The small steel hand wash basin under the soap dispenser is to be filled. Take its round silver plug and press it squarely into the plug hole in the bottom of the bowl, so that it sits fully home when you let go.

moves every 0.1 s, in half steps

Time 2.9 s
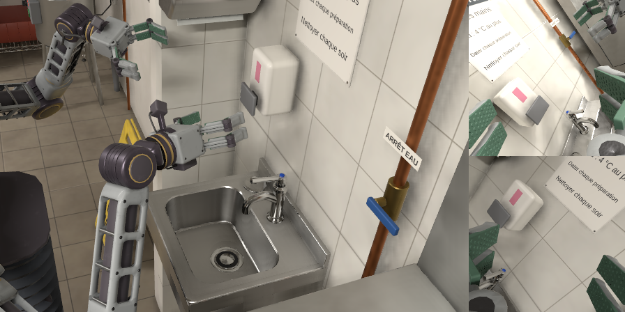C537 R504649475568506573568458440112e451728378 L463648543588507453455539420112e369726610

R497496500 L497498500
L502508493498496501500
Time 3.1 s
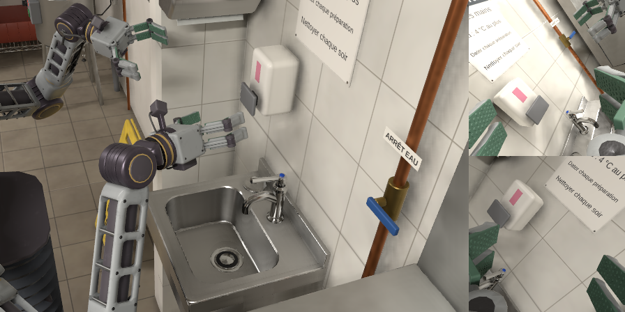C537 R504649475568507573568458440112e451728378 L463648543588507454455539420112e369726610

L507522483498488501493
L515542471498478504500e498496501
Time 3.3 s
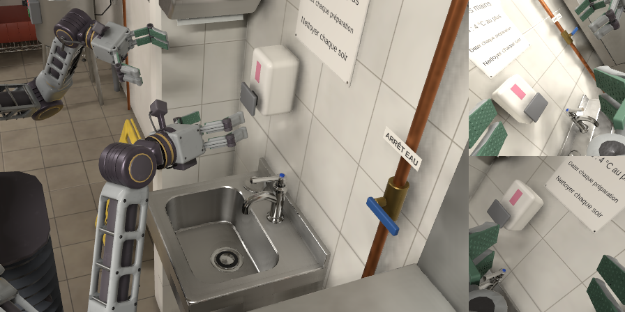C537 R504649476568507573568458440112e451728379 L464651541591507459459538417108e369726610

L523558462495470507488e495476512
L527570458494466508500e502466514
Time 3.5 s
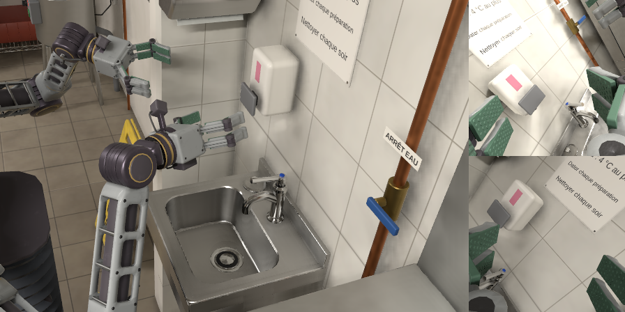C537 R504649476568507573568458440112e451727379 L467658537595509469468535412099e369724611

L530578458492464507500e518470506
L533584461490464506493e538492486
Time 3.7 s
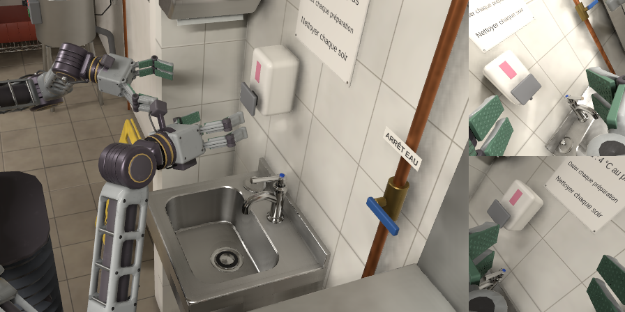C537 R504649475568507573568458440112e451727378 L471667533598510482479531407097e370721612

L538590465488466508500e552524463
R497498500 L532576467490474506491e546514468
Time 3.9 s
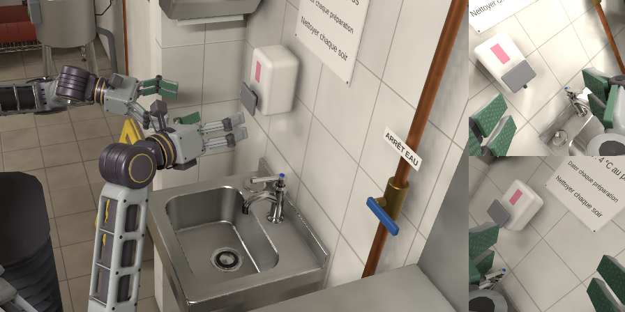C537 R504649475568507573568458440112e451728379 L475676529599512492489526404090e376723608

L521548479494484505500e522462504
L510526494497492503500e500416534
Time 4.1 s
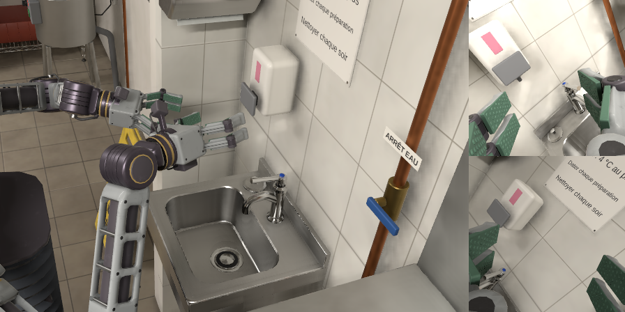C537 R505649475568507573568458440112e451728379 L477680527599513497494525403084e379720608

L507518499497496503500e494404536
L507520502497496503500e495404528
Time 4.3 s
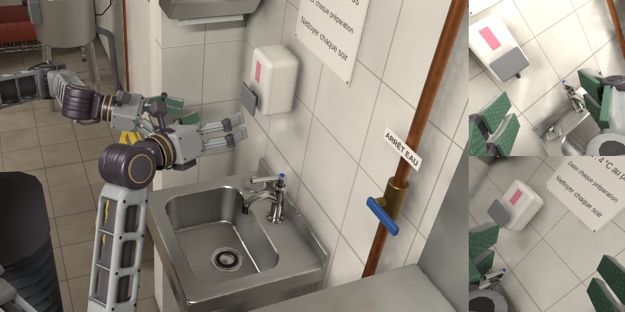C537 R504649475568506573568458440112e451728378 L478683527599513498495523403084e378710612

L510518499495494504500e500408521
L510520499497494505500e504414510
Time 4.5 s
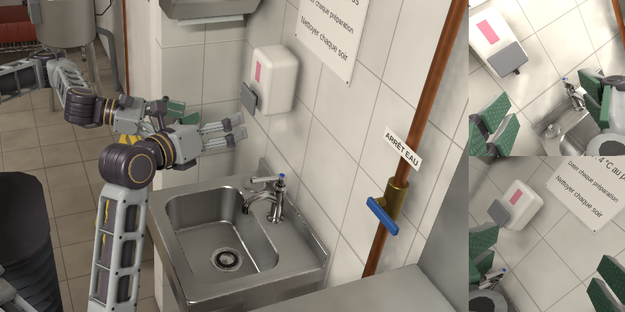C537 R504649475568507573568458440112e451728378 L479685527599514500497522403084e378701614

L509518498498496504500e504418505
Re503500503 L507518499497496503500e506426500
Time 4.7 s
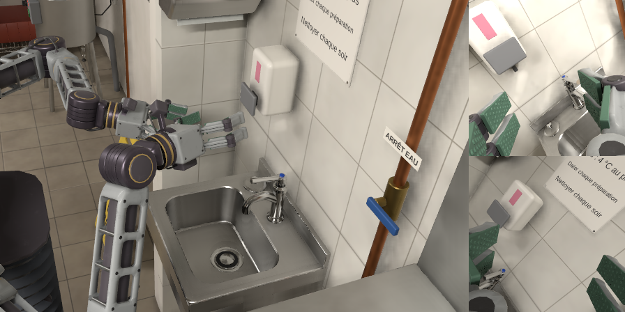C537 R504649475568506573568458440112e451727378 L481687527599515502499521402084e379692614

L518536503492492507491e515436490
L539564506488488510500e531456478
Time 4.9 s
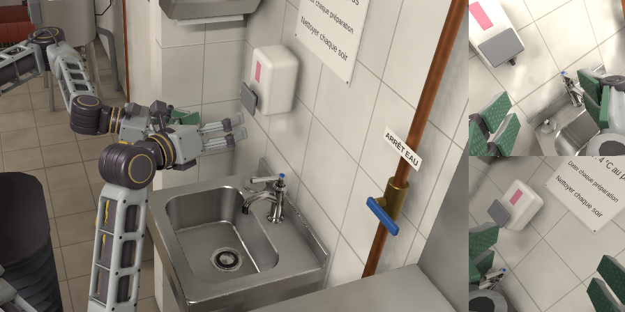C537 R504649475568507573568458440112e451728378 L484692527598517505502518402078e380685614

L556584513486486517484e537490479
L562588523483488523500e533516480
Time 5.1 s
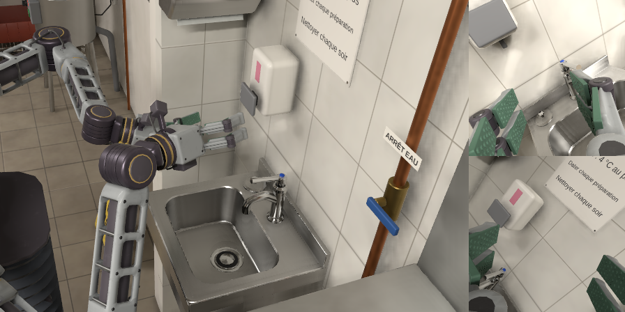C537 R504649475568507573568458440112e451728378 L490701529597524509506513401067e384683611

L563580533482490528495e524518485
L562576541485492532500e519514486
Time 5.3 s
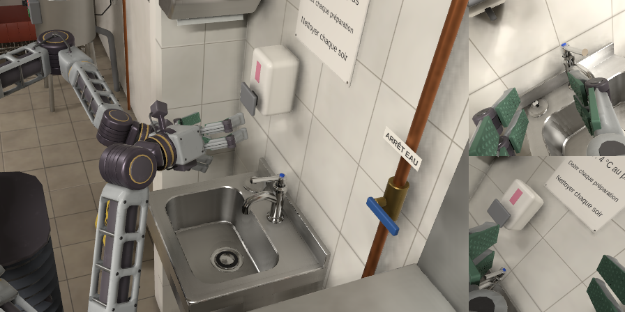C537 R504649475568507573568458440112e451728378 L497710532593535510508507401063e386685609

L562562544485494534500
L559554544486494536500
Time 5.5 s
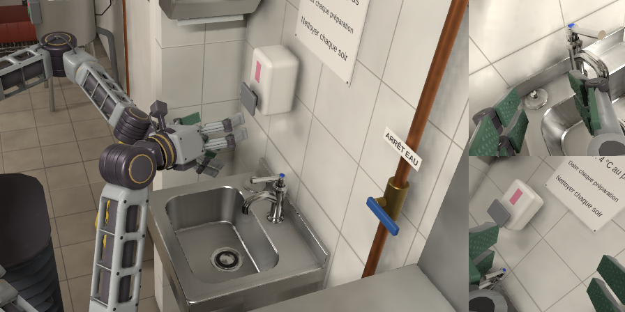C537 R504649475568507573568458440112e452728379 L505717537588547511510503401063e388686608

L554546544489492536500
L549542542489492536500
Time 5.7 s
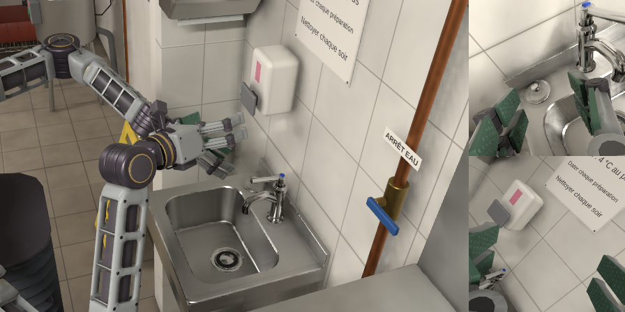C537 R504649475568507573568458440112e452728379 L511722542580558511513501401063e391686606

L548536540490492535497
L545530537492492533500e540490463
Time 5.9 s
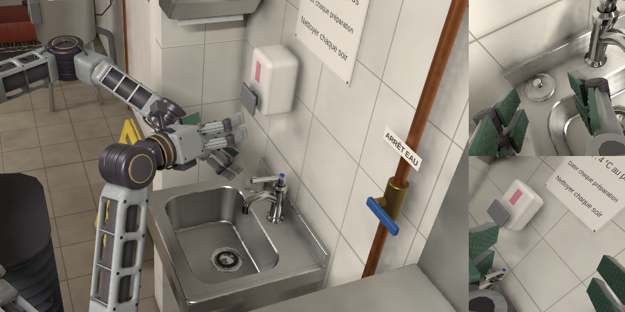C537 R504649475568507573568458440112e452728379 L516726546572568512516500401060e395686603

L537524531495492531500e537492463
L525514523496494522500
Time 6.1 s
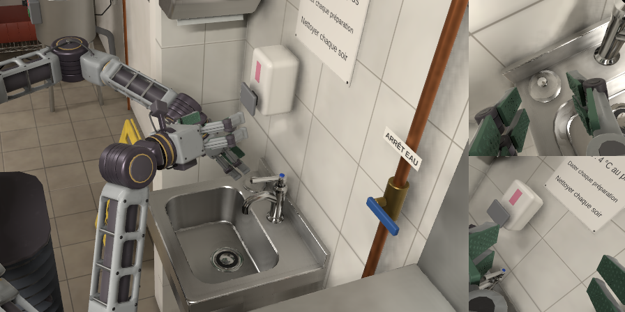C537 R504649475568507573568458440112e451727378 L520729549564576512519500402060e399684599

L512512514496496514500
hold
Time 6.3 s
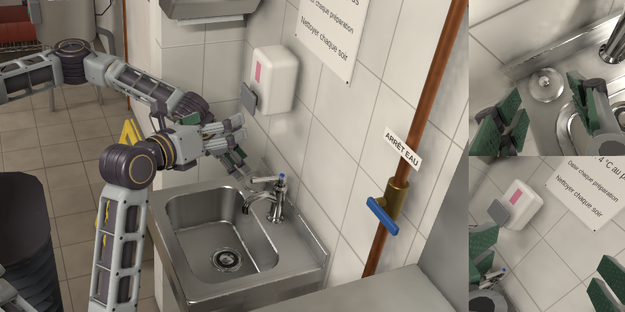C537 R504649475568507573568458440112e451728378 L521730550560579512520499402060e401685597

hold
L496496501502500499500
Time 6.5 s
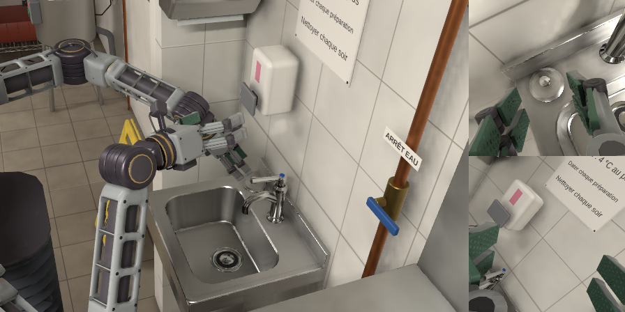C537 R504649475568507573568458440112e451728378 L521730550561579512520499402060e401685597

L498496501
L504502502500498500492
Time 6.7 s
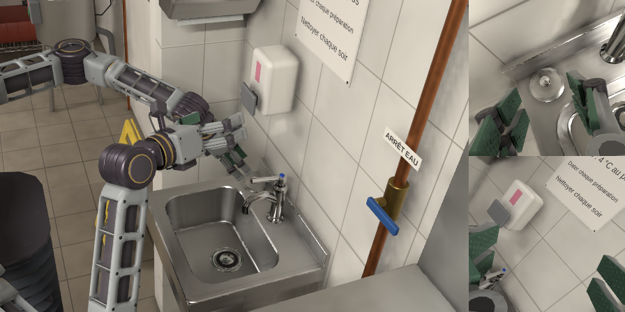C537 R504649475568506573568458440112e451728378 L521730550561579512520500402060e401685597

L514508504498492501500
L522518507500484503480
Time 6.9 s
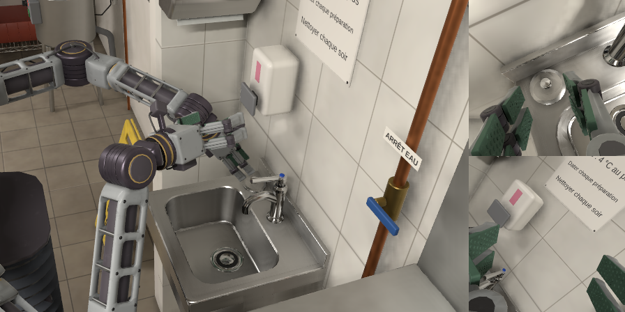C537 R504649475568507573568458440112e451728378 L523731550560579514524499403049e402685595

L532524509500480503500
L532526509500480503491
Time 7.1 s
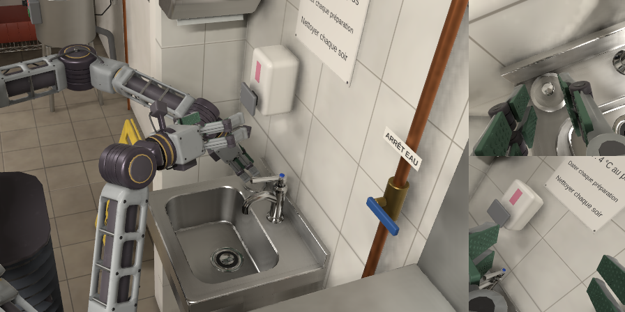C537 R504649475568507573568458440112e451728378 L527735552557580518531500405037e405686591

L529524509501484502500
L525520510500490500500
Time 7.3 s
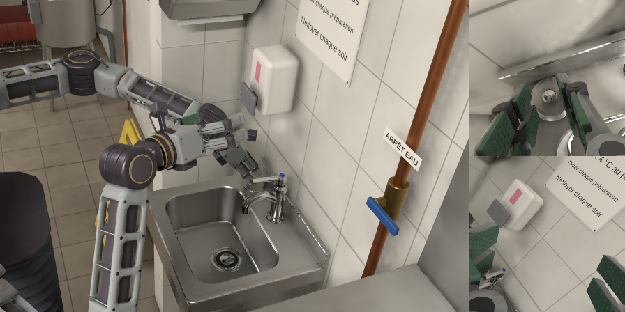C537 R504649475568507573568458440112e451728378 L531738552555580522536500407034e408688587

L522516510
L515514508
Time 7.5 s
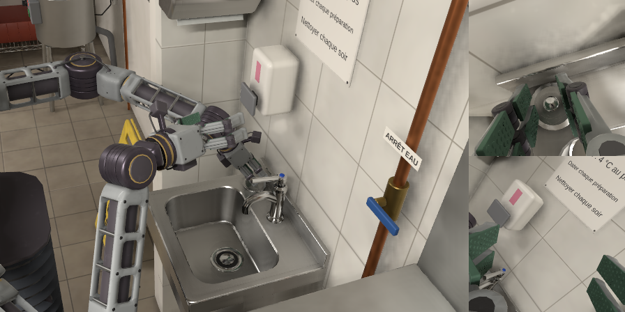C537 R504649475568507573568458440112e451728378 L533739553555580522537500407034e410689585

L507514505
L501510504
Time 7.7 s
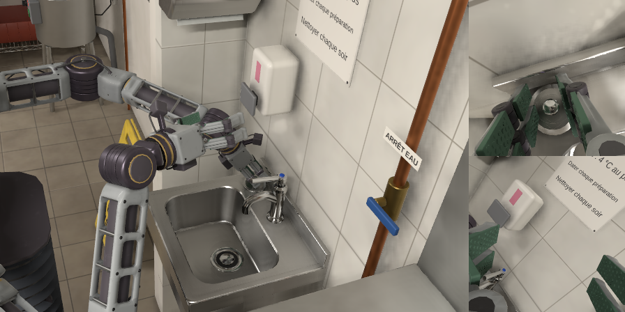C537 R504649475568507573568458440112e451728378 L534741554555580522537500407034e410690584

hold
L498500501
hold
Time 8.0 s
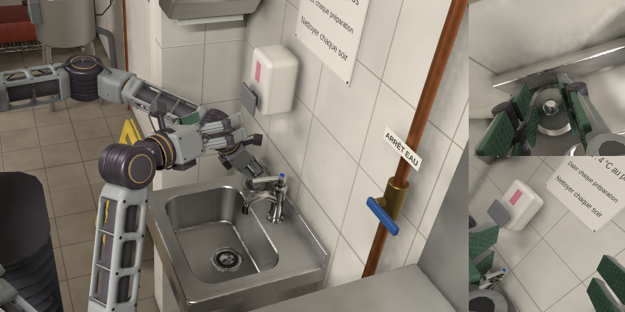C537 R504649475568506573568458440112e451728378 L534741554555580522537500407034e411690584

hold
L498502501
L498504501500500500490
L498504501500500500490
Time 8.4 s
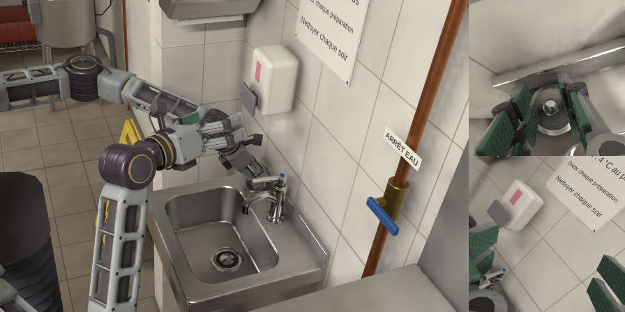C537 R504649475568506573568458440112e451728378 L534741554555580522537500407034e411690583

L498504501500500500490
L498504501500500500472
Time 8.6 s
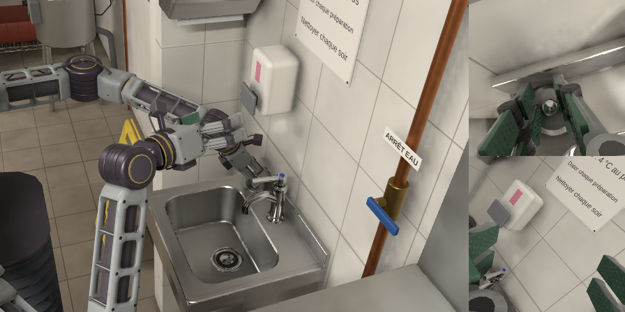C537 R504649475568506573568458440112e451728378 L534741554555580522537500407025e411690583

hold
hold
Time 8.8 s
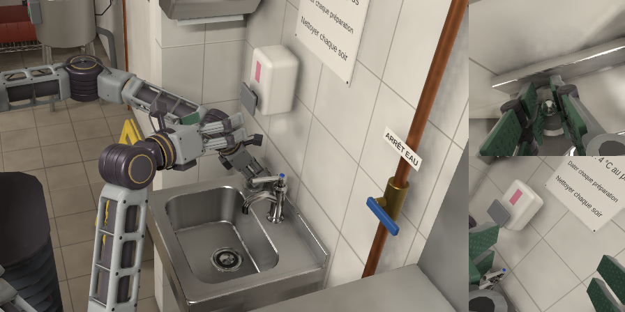C537 R504649475568506573568458440112e451728378 L534741554555580522537500407019e411690583

L497502500
L489486496
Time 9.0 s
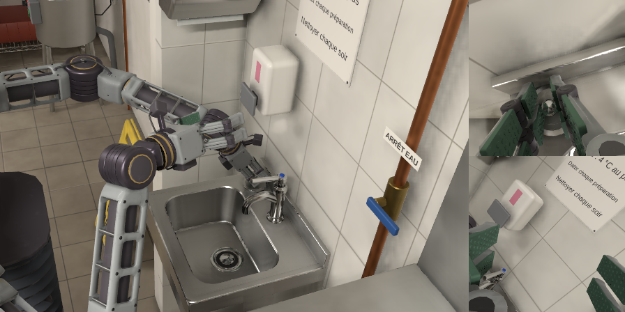C537 R504649475568506573568458440112e451728378 L534741554555580522537500407019e411690583

L477470488
L457464471499504498500
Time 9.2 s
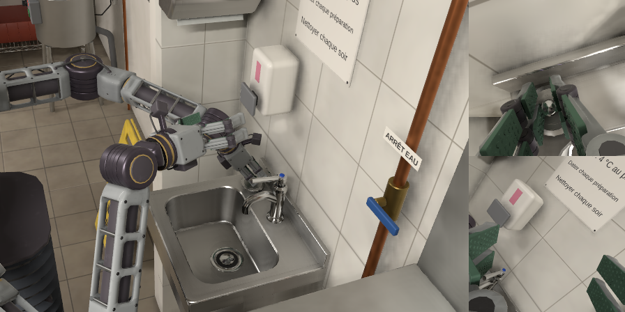C537 R505649475568507573568458440112e451728378 L532739553555580522537500407019e410689585

L437472454500508500500
L426486439500508500500
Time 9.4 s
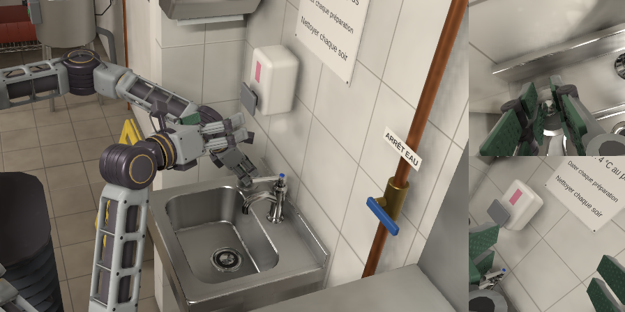C537 R504649475568506573568458440112e451728378 L526736548557580520534500406019e407687589

L424496431500510500500
L429512424498514501500e492500512
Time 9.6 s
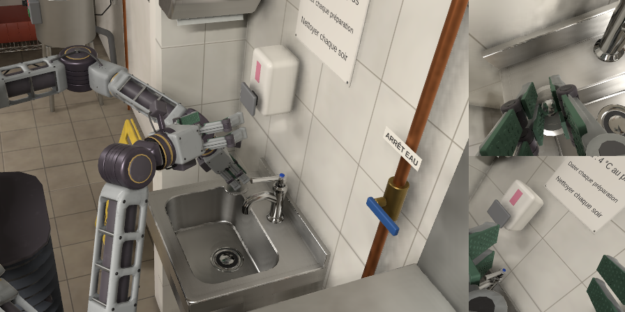C537 R504649475568506573568458440112e451728378 L520736543557580519532500405019e405687591

Re501502504 L438524422500518503500e498504504
L448536418500526500500e502512499
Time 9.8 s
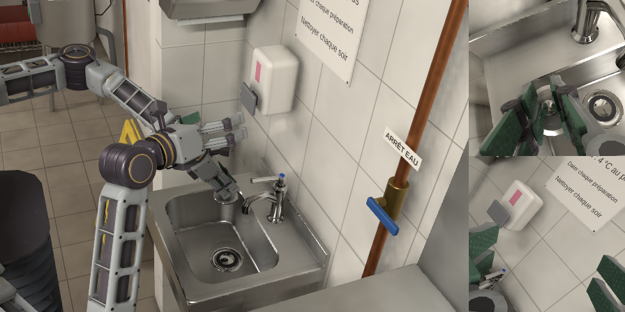C537 R504648475568506573568458440112e450727378 L512738533558580515525500403019e405686592

L455550417500532500500
L465546419500532500500
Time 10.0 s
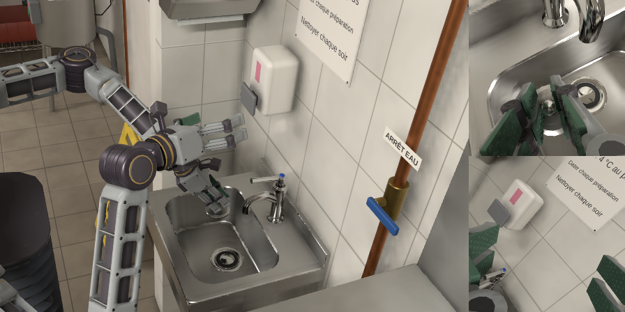C537 R504649475568507573568458440112e451728379 L508744524560580509514500401019e405689592

L469548424498528501500
L476540439498524501500
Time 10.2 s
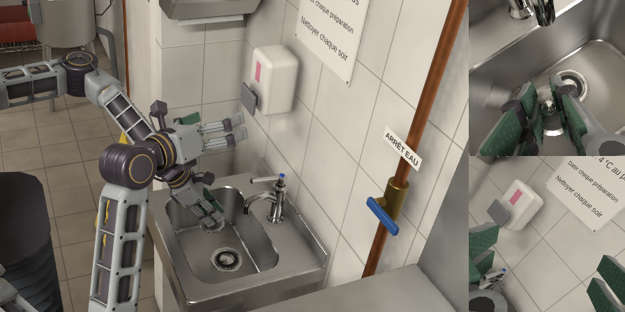C537 R504649475568507573568458440112e451728379 L504749516560580502503500400019e406692591

L483526459500516500500
L489512481500510500500
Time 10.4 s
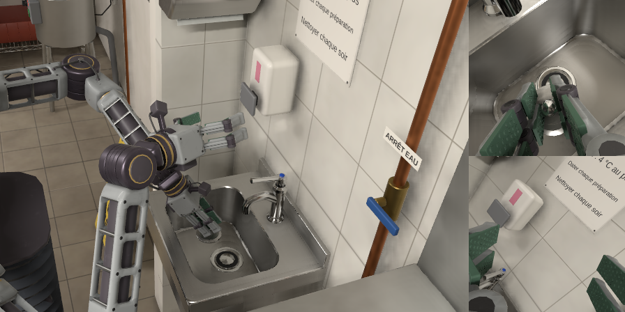C537 R504649475568507573568458440112e451728379 L503753511560580499497501400019e406693590

L493502492
hold
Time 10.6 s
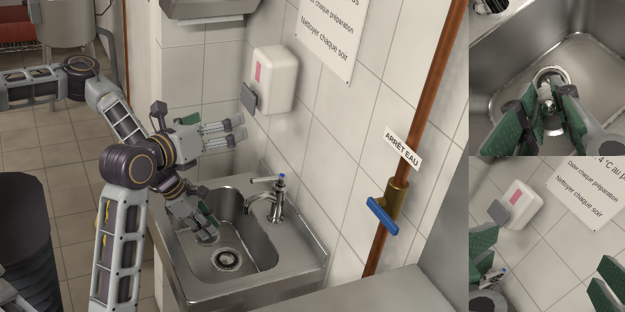C537 R504649475568507573568458440112e451728379 L502753510560580497495500400019e406694590

hold
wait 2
L496494501
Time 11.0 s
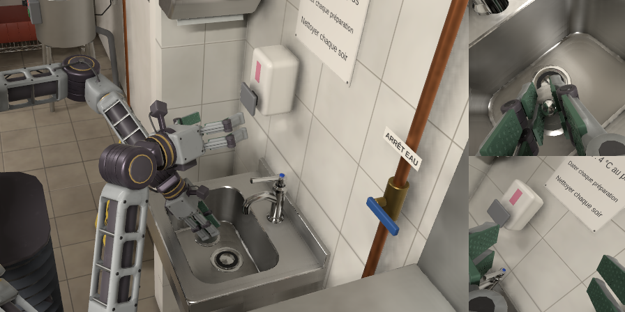C537 R504649475568506573568458440112e451728379 L502753510560580497495500400019e406694590

hold
hold
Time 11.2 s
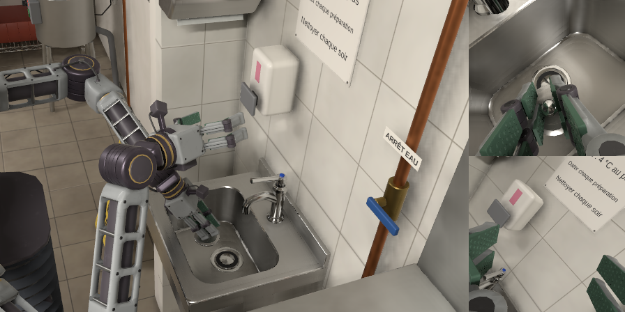C537 R504649475568507573568458440112e451728379 L502753510560580497495500400019e406694590

L497496503
hold
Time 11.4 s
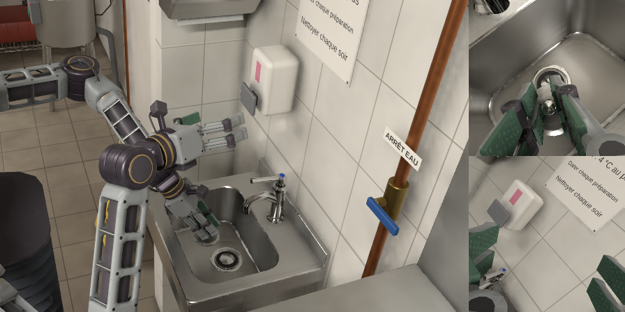C537 R504649475568507573568458440112e451728379 L502753510560580497495500400019e406694590

hold
L513510500
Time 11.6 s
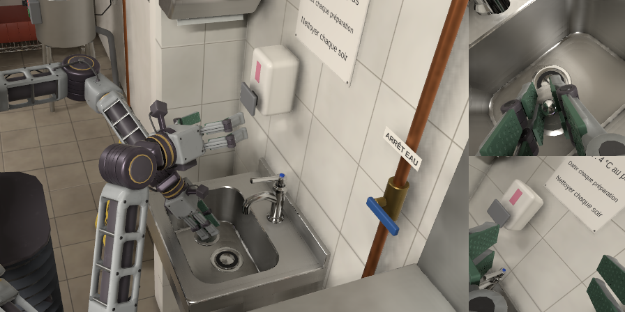C537 R504649475568507573568458440112e451728379 L502753510560580497495500400019e406694590

L527524498
L540540497
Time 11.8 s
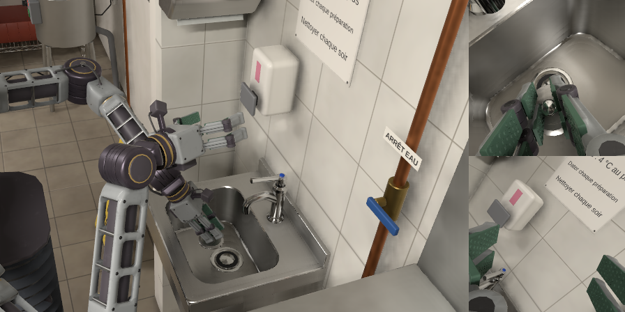C537 R504649475568507573568458440112e451728379 L506757510559581498495500400019e408695588

L548546498
L544544499
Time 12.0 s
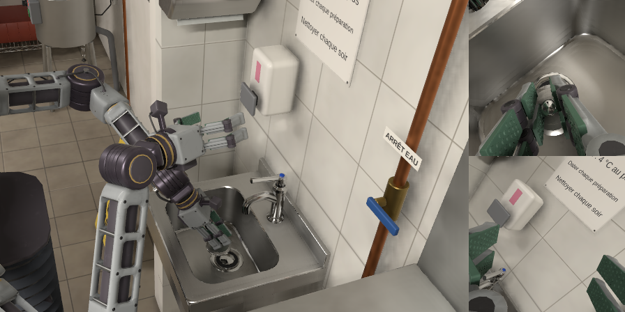C537 R504649475568507573568458440112e451728379 L512762509559581498495500400019e410698584

L533536498
L521530500
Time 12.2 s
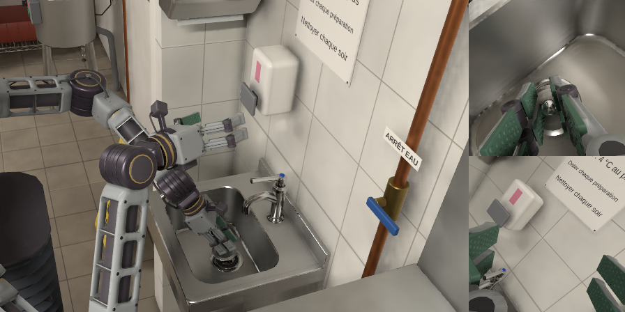C537 R504649475568507573568458440112e451728379 L515766509559581497495500400019e411700581

L514526501e507510483
L506524500
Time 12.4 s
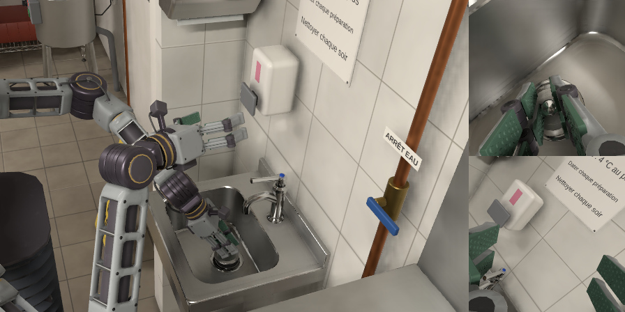C537 R504649475568507573568458440112e451728379 L517769509559580497495500400019e412702580

L501522502
L498520501
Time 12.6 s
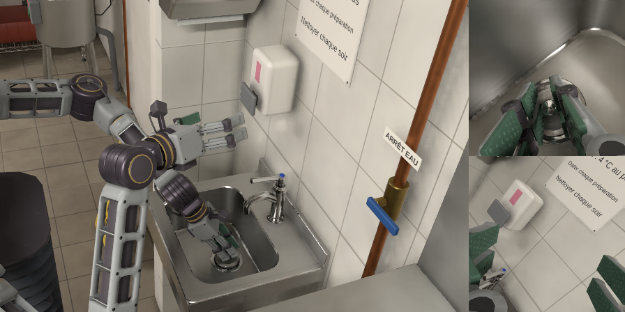C537 R504649475568507573568458440112e451728379 L517772509559580498495500400019e412703579

L497516500499500498500
L497518500
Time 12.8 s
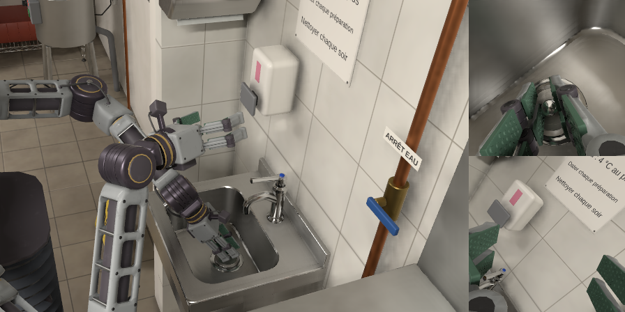C537 R504649475568506573568458440112e451728379 L517772509560580497495500400019e412703579

L497524500
L497526500
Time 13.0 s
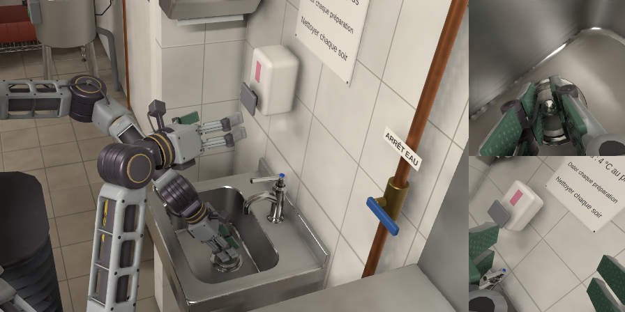C537 R504648475568506573568458440112e451728379 L517772509560580497495500400019e412703578

hold
hold
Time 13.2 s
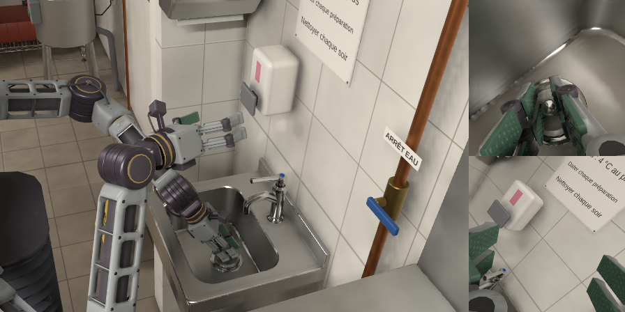C537 R504649475568506573568458440112e451728379 L517772509560580497495500400019e412704578

hold
L497510500
L497498500498500501515
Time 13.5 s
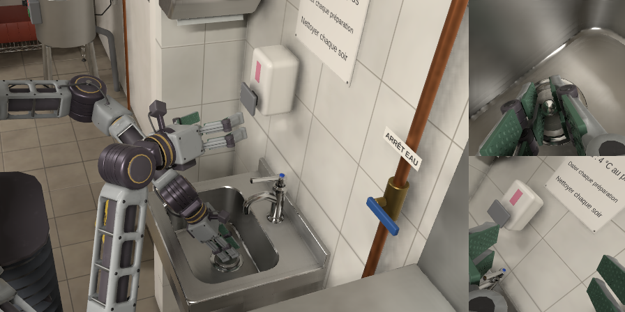C537 R504649475568506573568458440112e451728379 L517772509560580497495500400019e412703579

L497494500
hold
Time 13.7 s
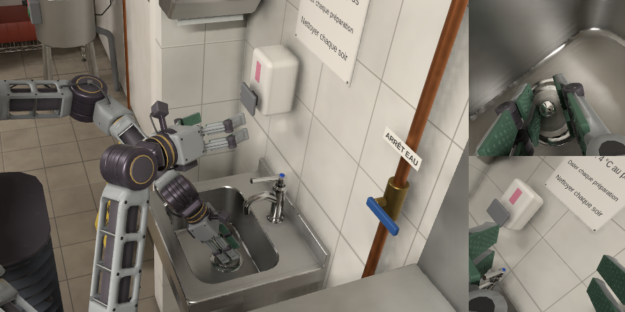C537 R505649475568507573568458440112e451728379 L517772509560580497495500400034e412703579

hold
L496490501500500500510
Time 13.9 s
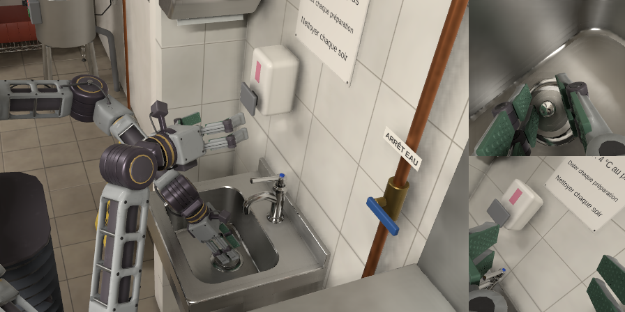C537 R505649475568507573568458440112e451728379 L517772509560580497495500400034e412703579

L490474501
L480454501500500500511
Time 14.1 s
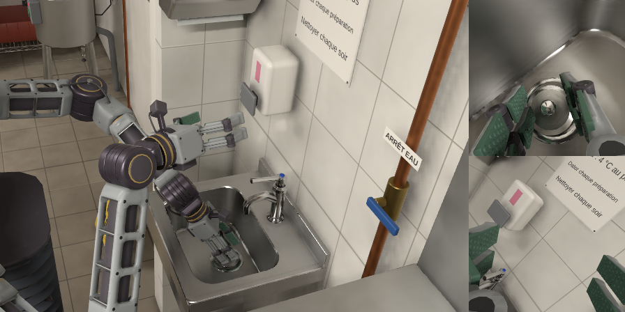C537 R504649475568506573568458440112e451728379 L517770509560580497495500400044e412702579

L466432503500500497500
L452416502500500497509
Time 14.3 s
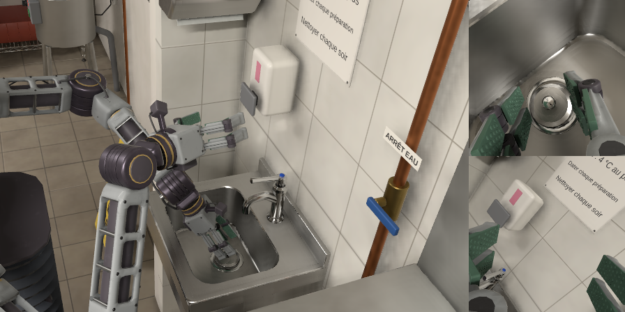C537 R504649475568506573568458440112e451728379 L513764509560580497495500400053e410700583

L443406504500500497500e480452538
L440406504500500497509
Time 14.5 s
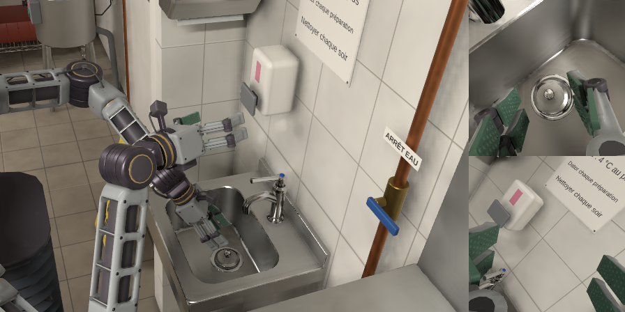C537 R504649475568506573568458440112e451728379 L508754509561579497495500400061e408695587

L439406503499500496500
L439408503499500496508
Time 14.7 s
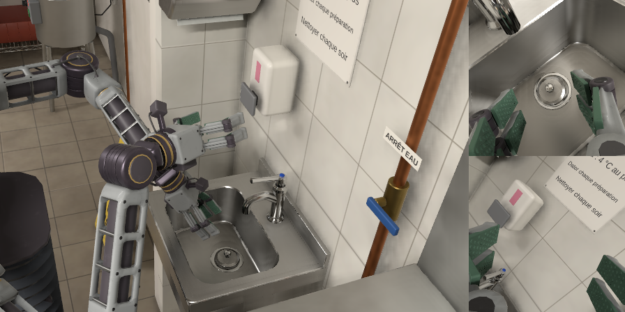C537 R504649475568506573568458440112e451728379 L501745510563578497495500400069e405690592

L442410503500500497500
L444416503500500497504
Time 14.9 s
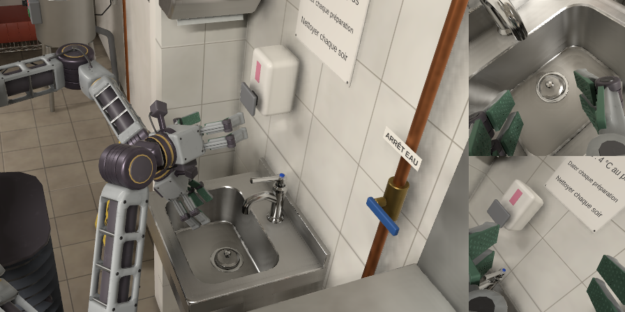C537 R504649475568506573568458440112e451728379 L495736510564577497495500400076e402686595

L454432502
L467450502502500499500e489476509
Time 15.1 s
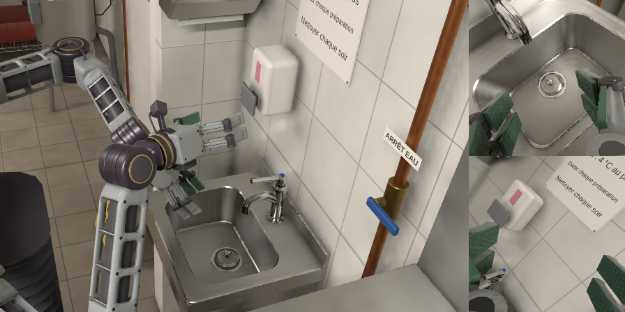C537 R504649475568506573568458440112e451728379 L490728510565576496495500400080e400683597

L483474502e495486504
L493490501500500500500e498496501
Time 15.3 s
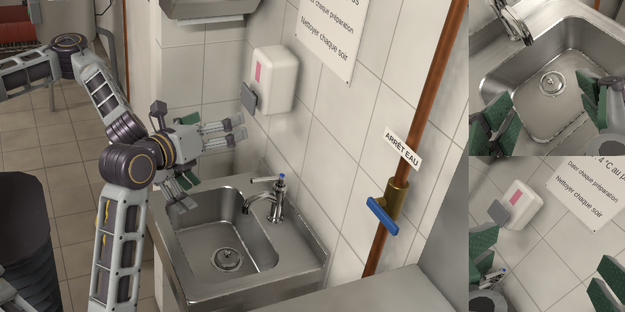C537 R504649475568506573568458440112e451728379 L488725510565576497495500400080e399681598

Le500500500
hold
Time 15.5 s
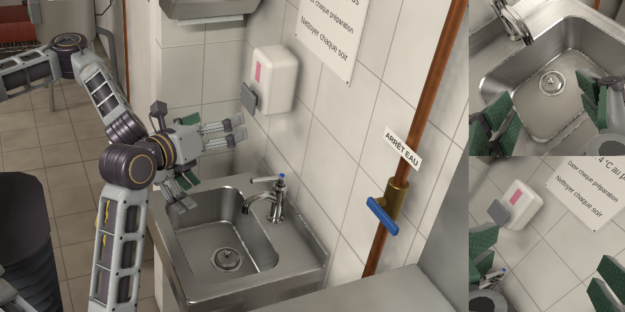C537 R504649475568507573568458440112e451728379 L488726510565576497495500400080e399681598

hold
L497496500
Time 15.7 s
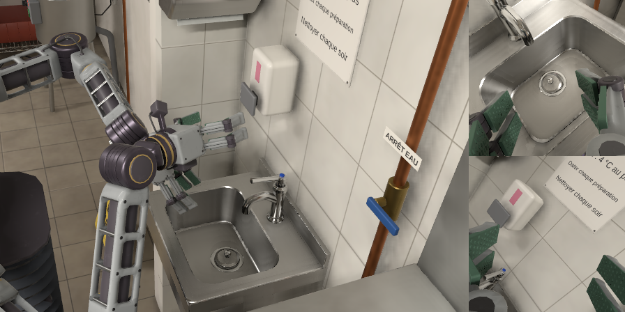C537 R504649475568507573568458440112e451728379 L488725510565576497495500400080e399681598

hold
hold
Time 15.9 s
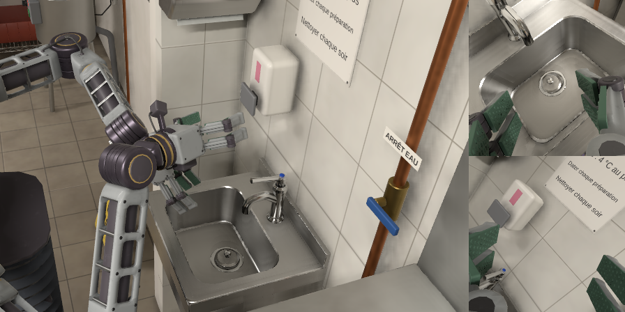C537 R504649475568506573568458440112e451728379 L488725510565576497495500400080e399681598

hold
hold
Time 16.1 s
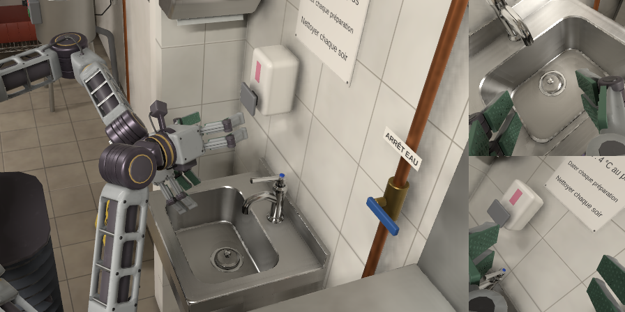C537 R504649475568507573568458440112e451728379 L488725510565576497495500400080e399681598

hold
hold
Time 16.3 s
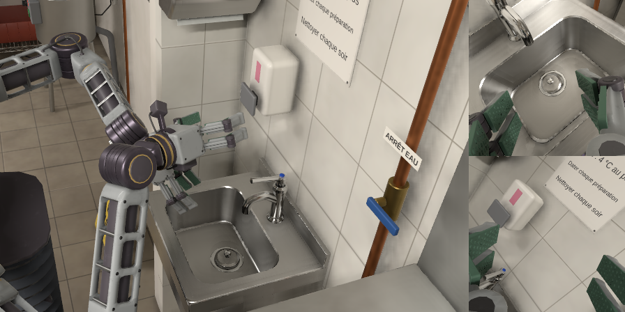C537 R504649475568507573568458440112e451728379 L488725510565576497495500400080e399681598

done
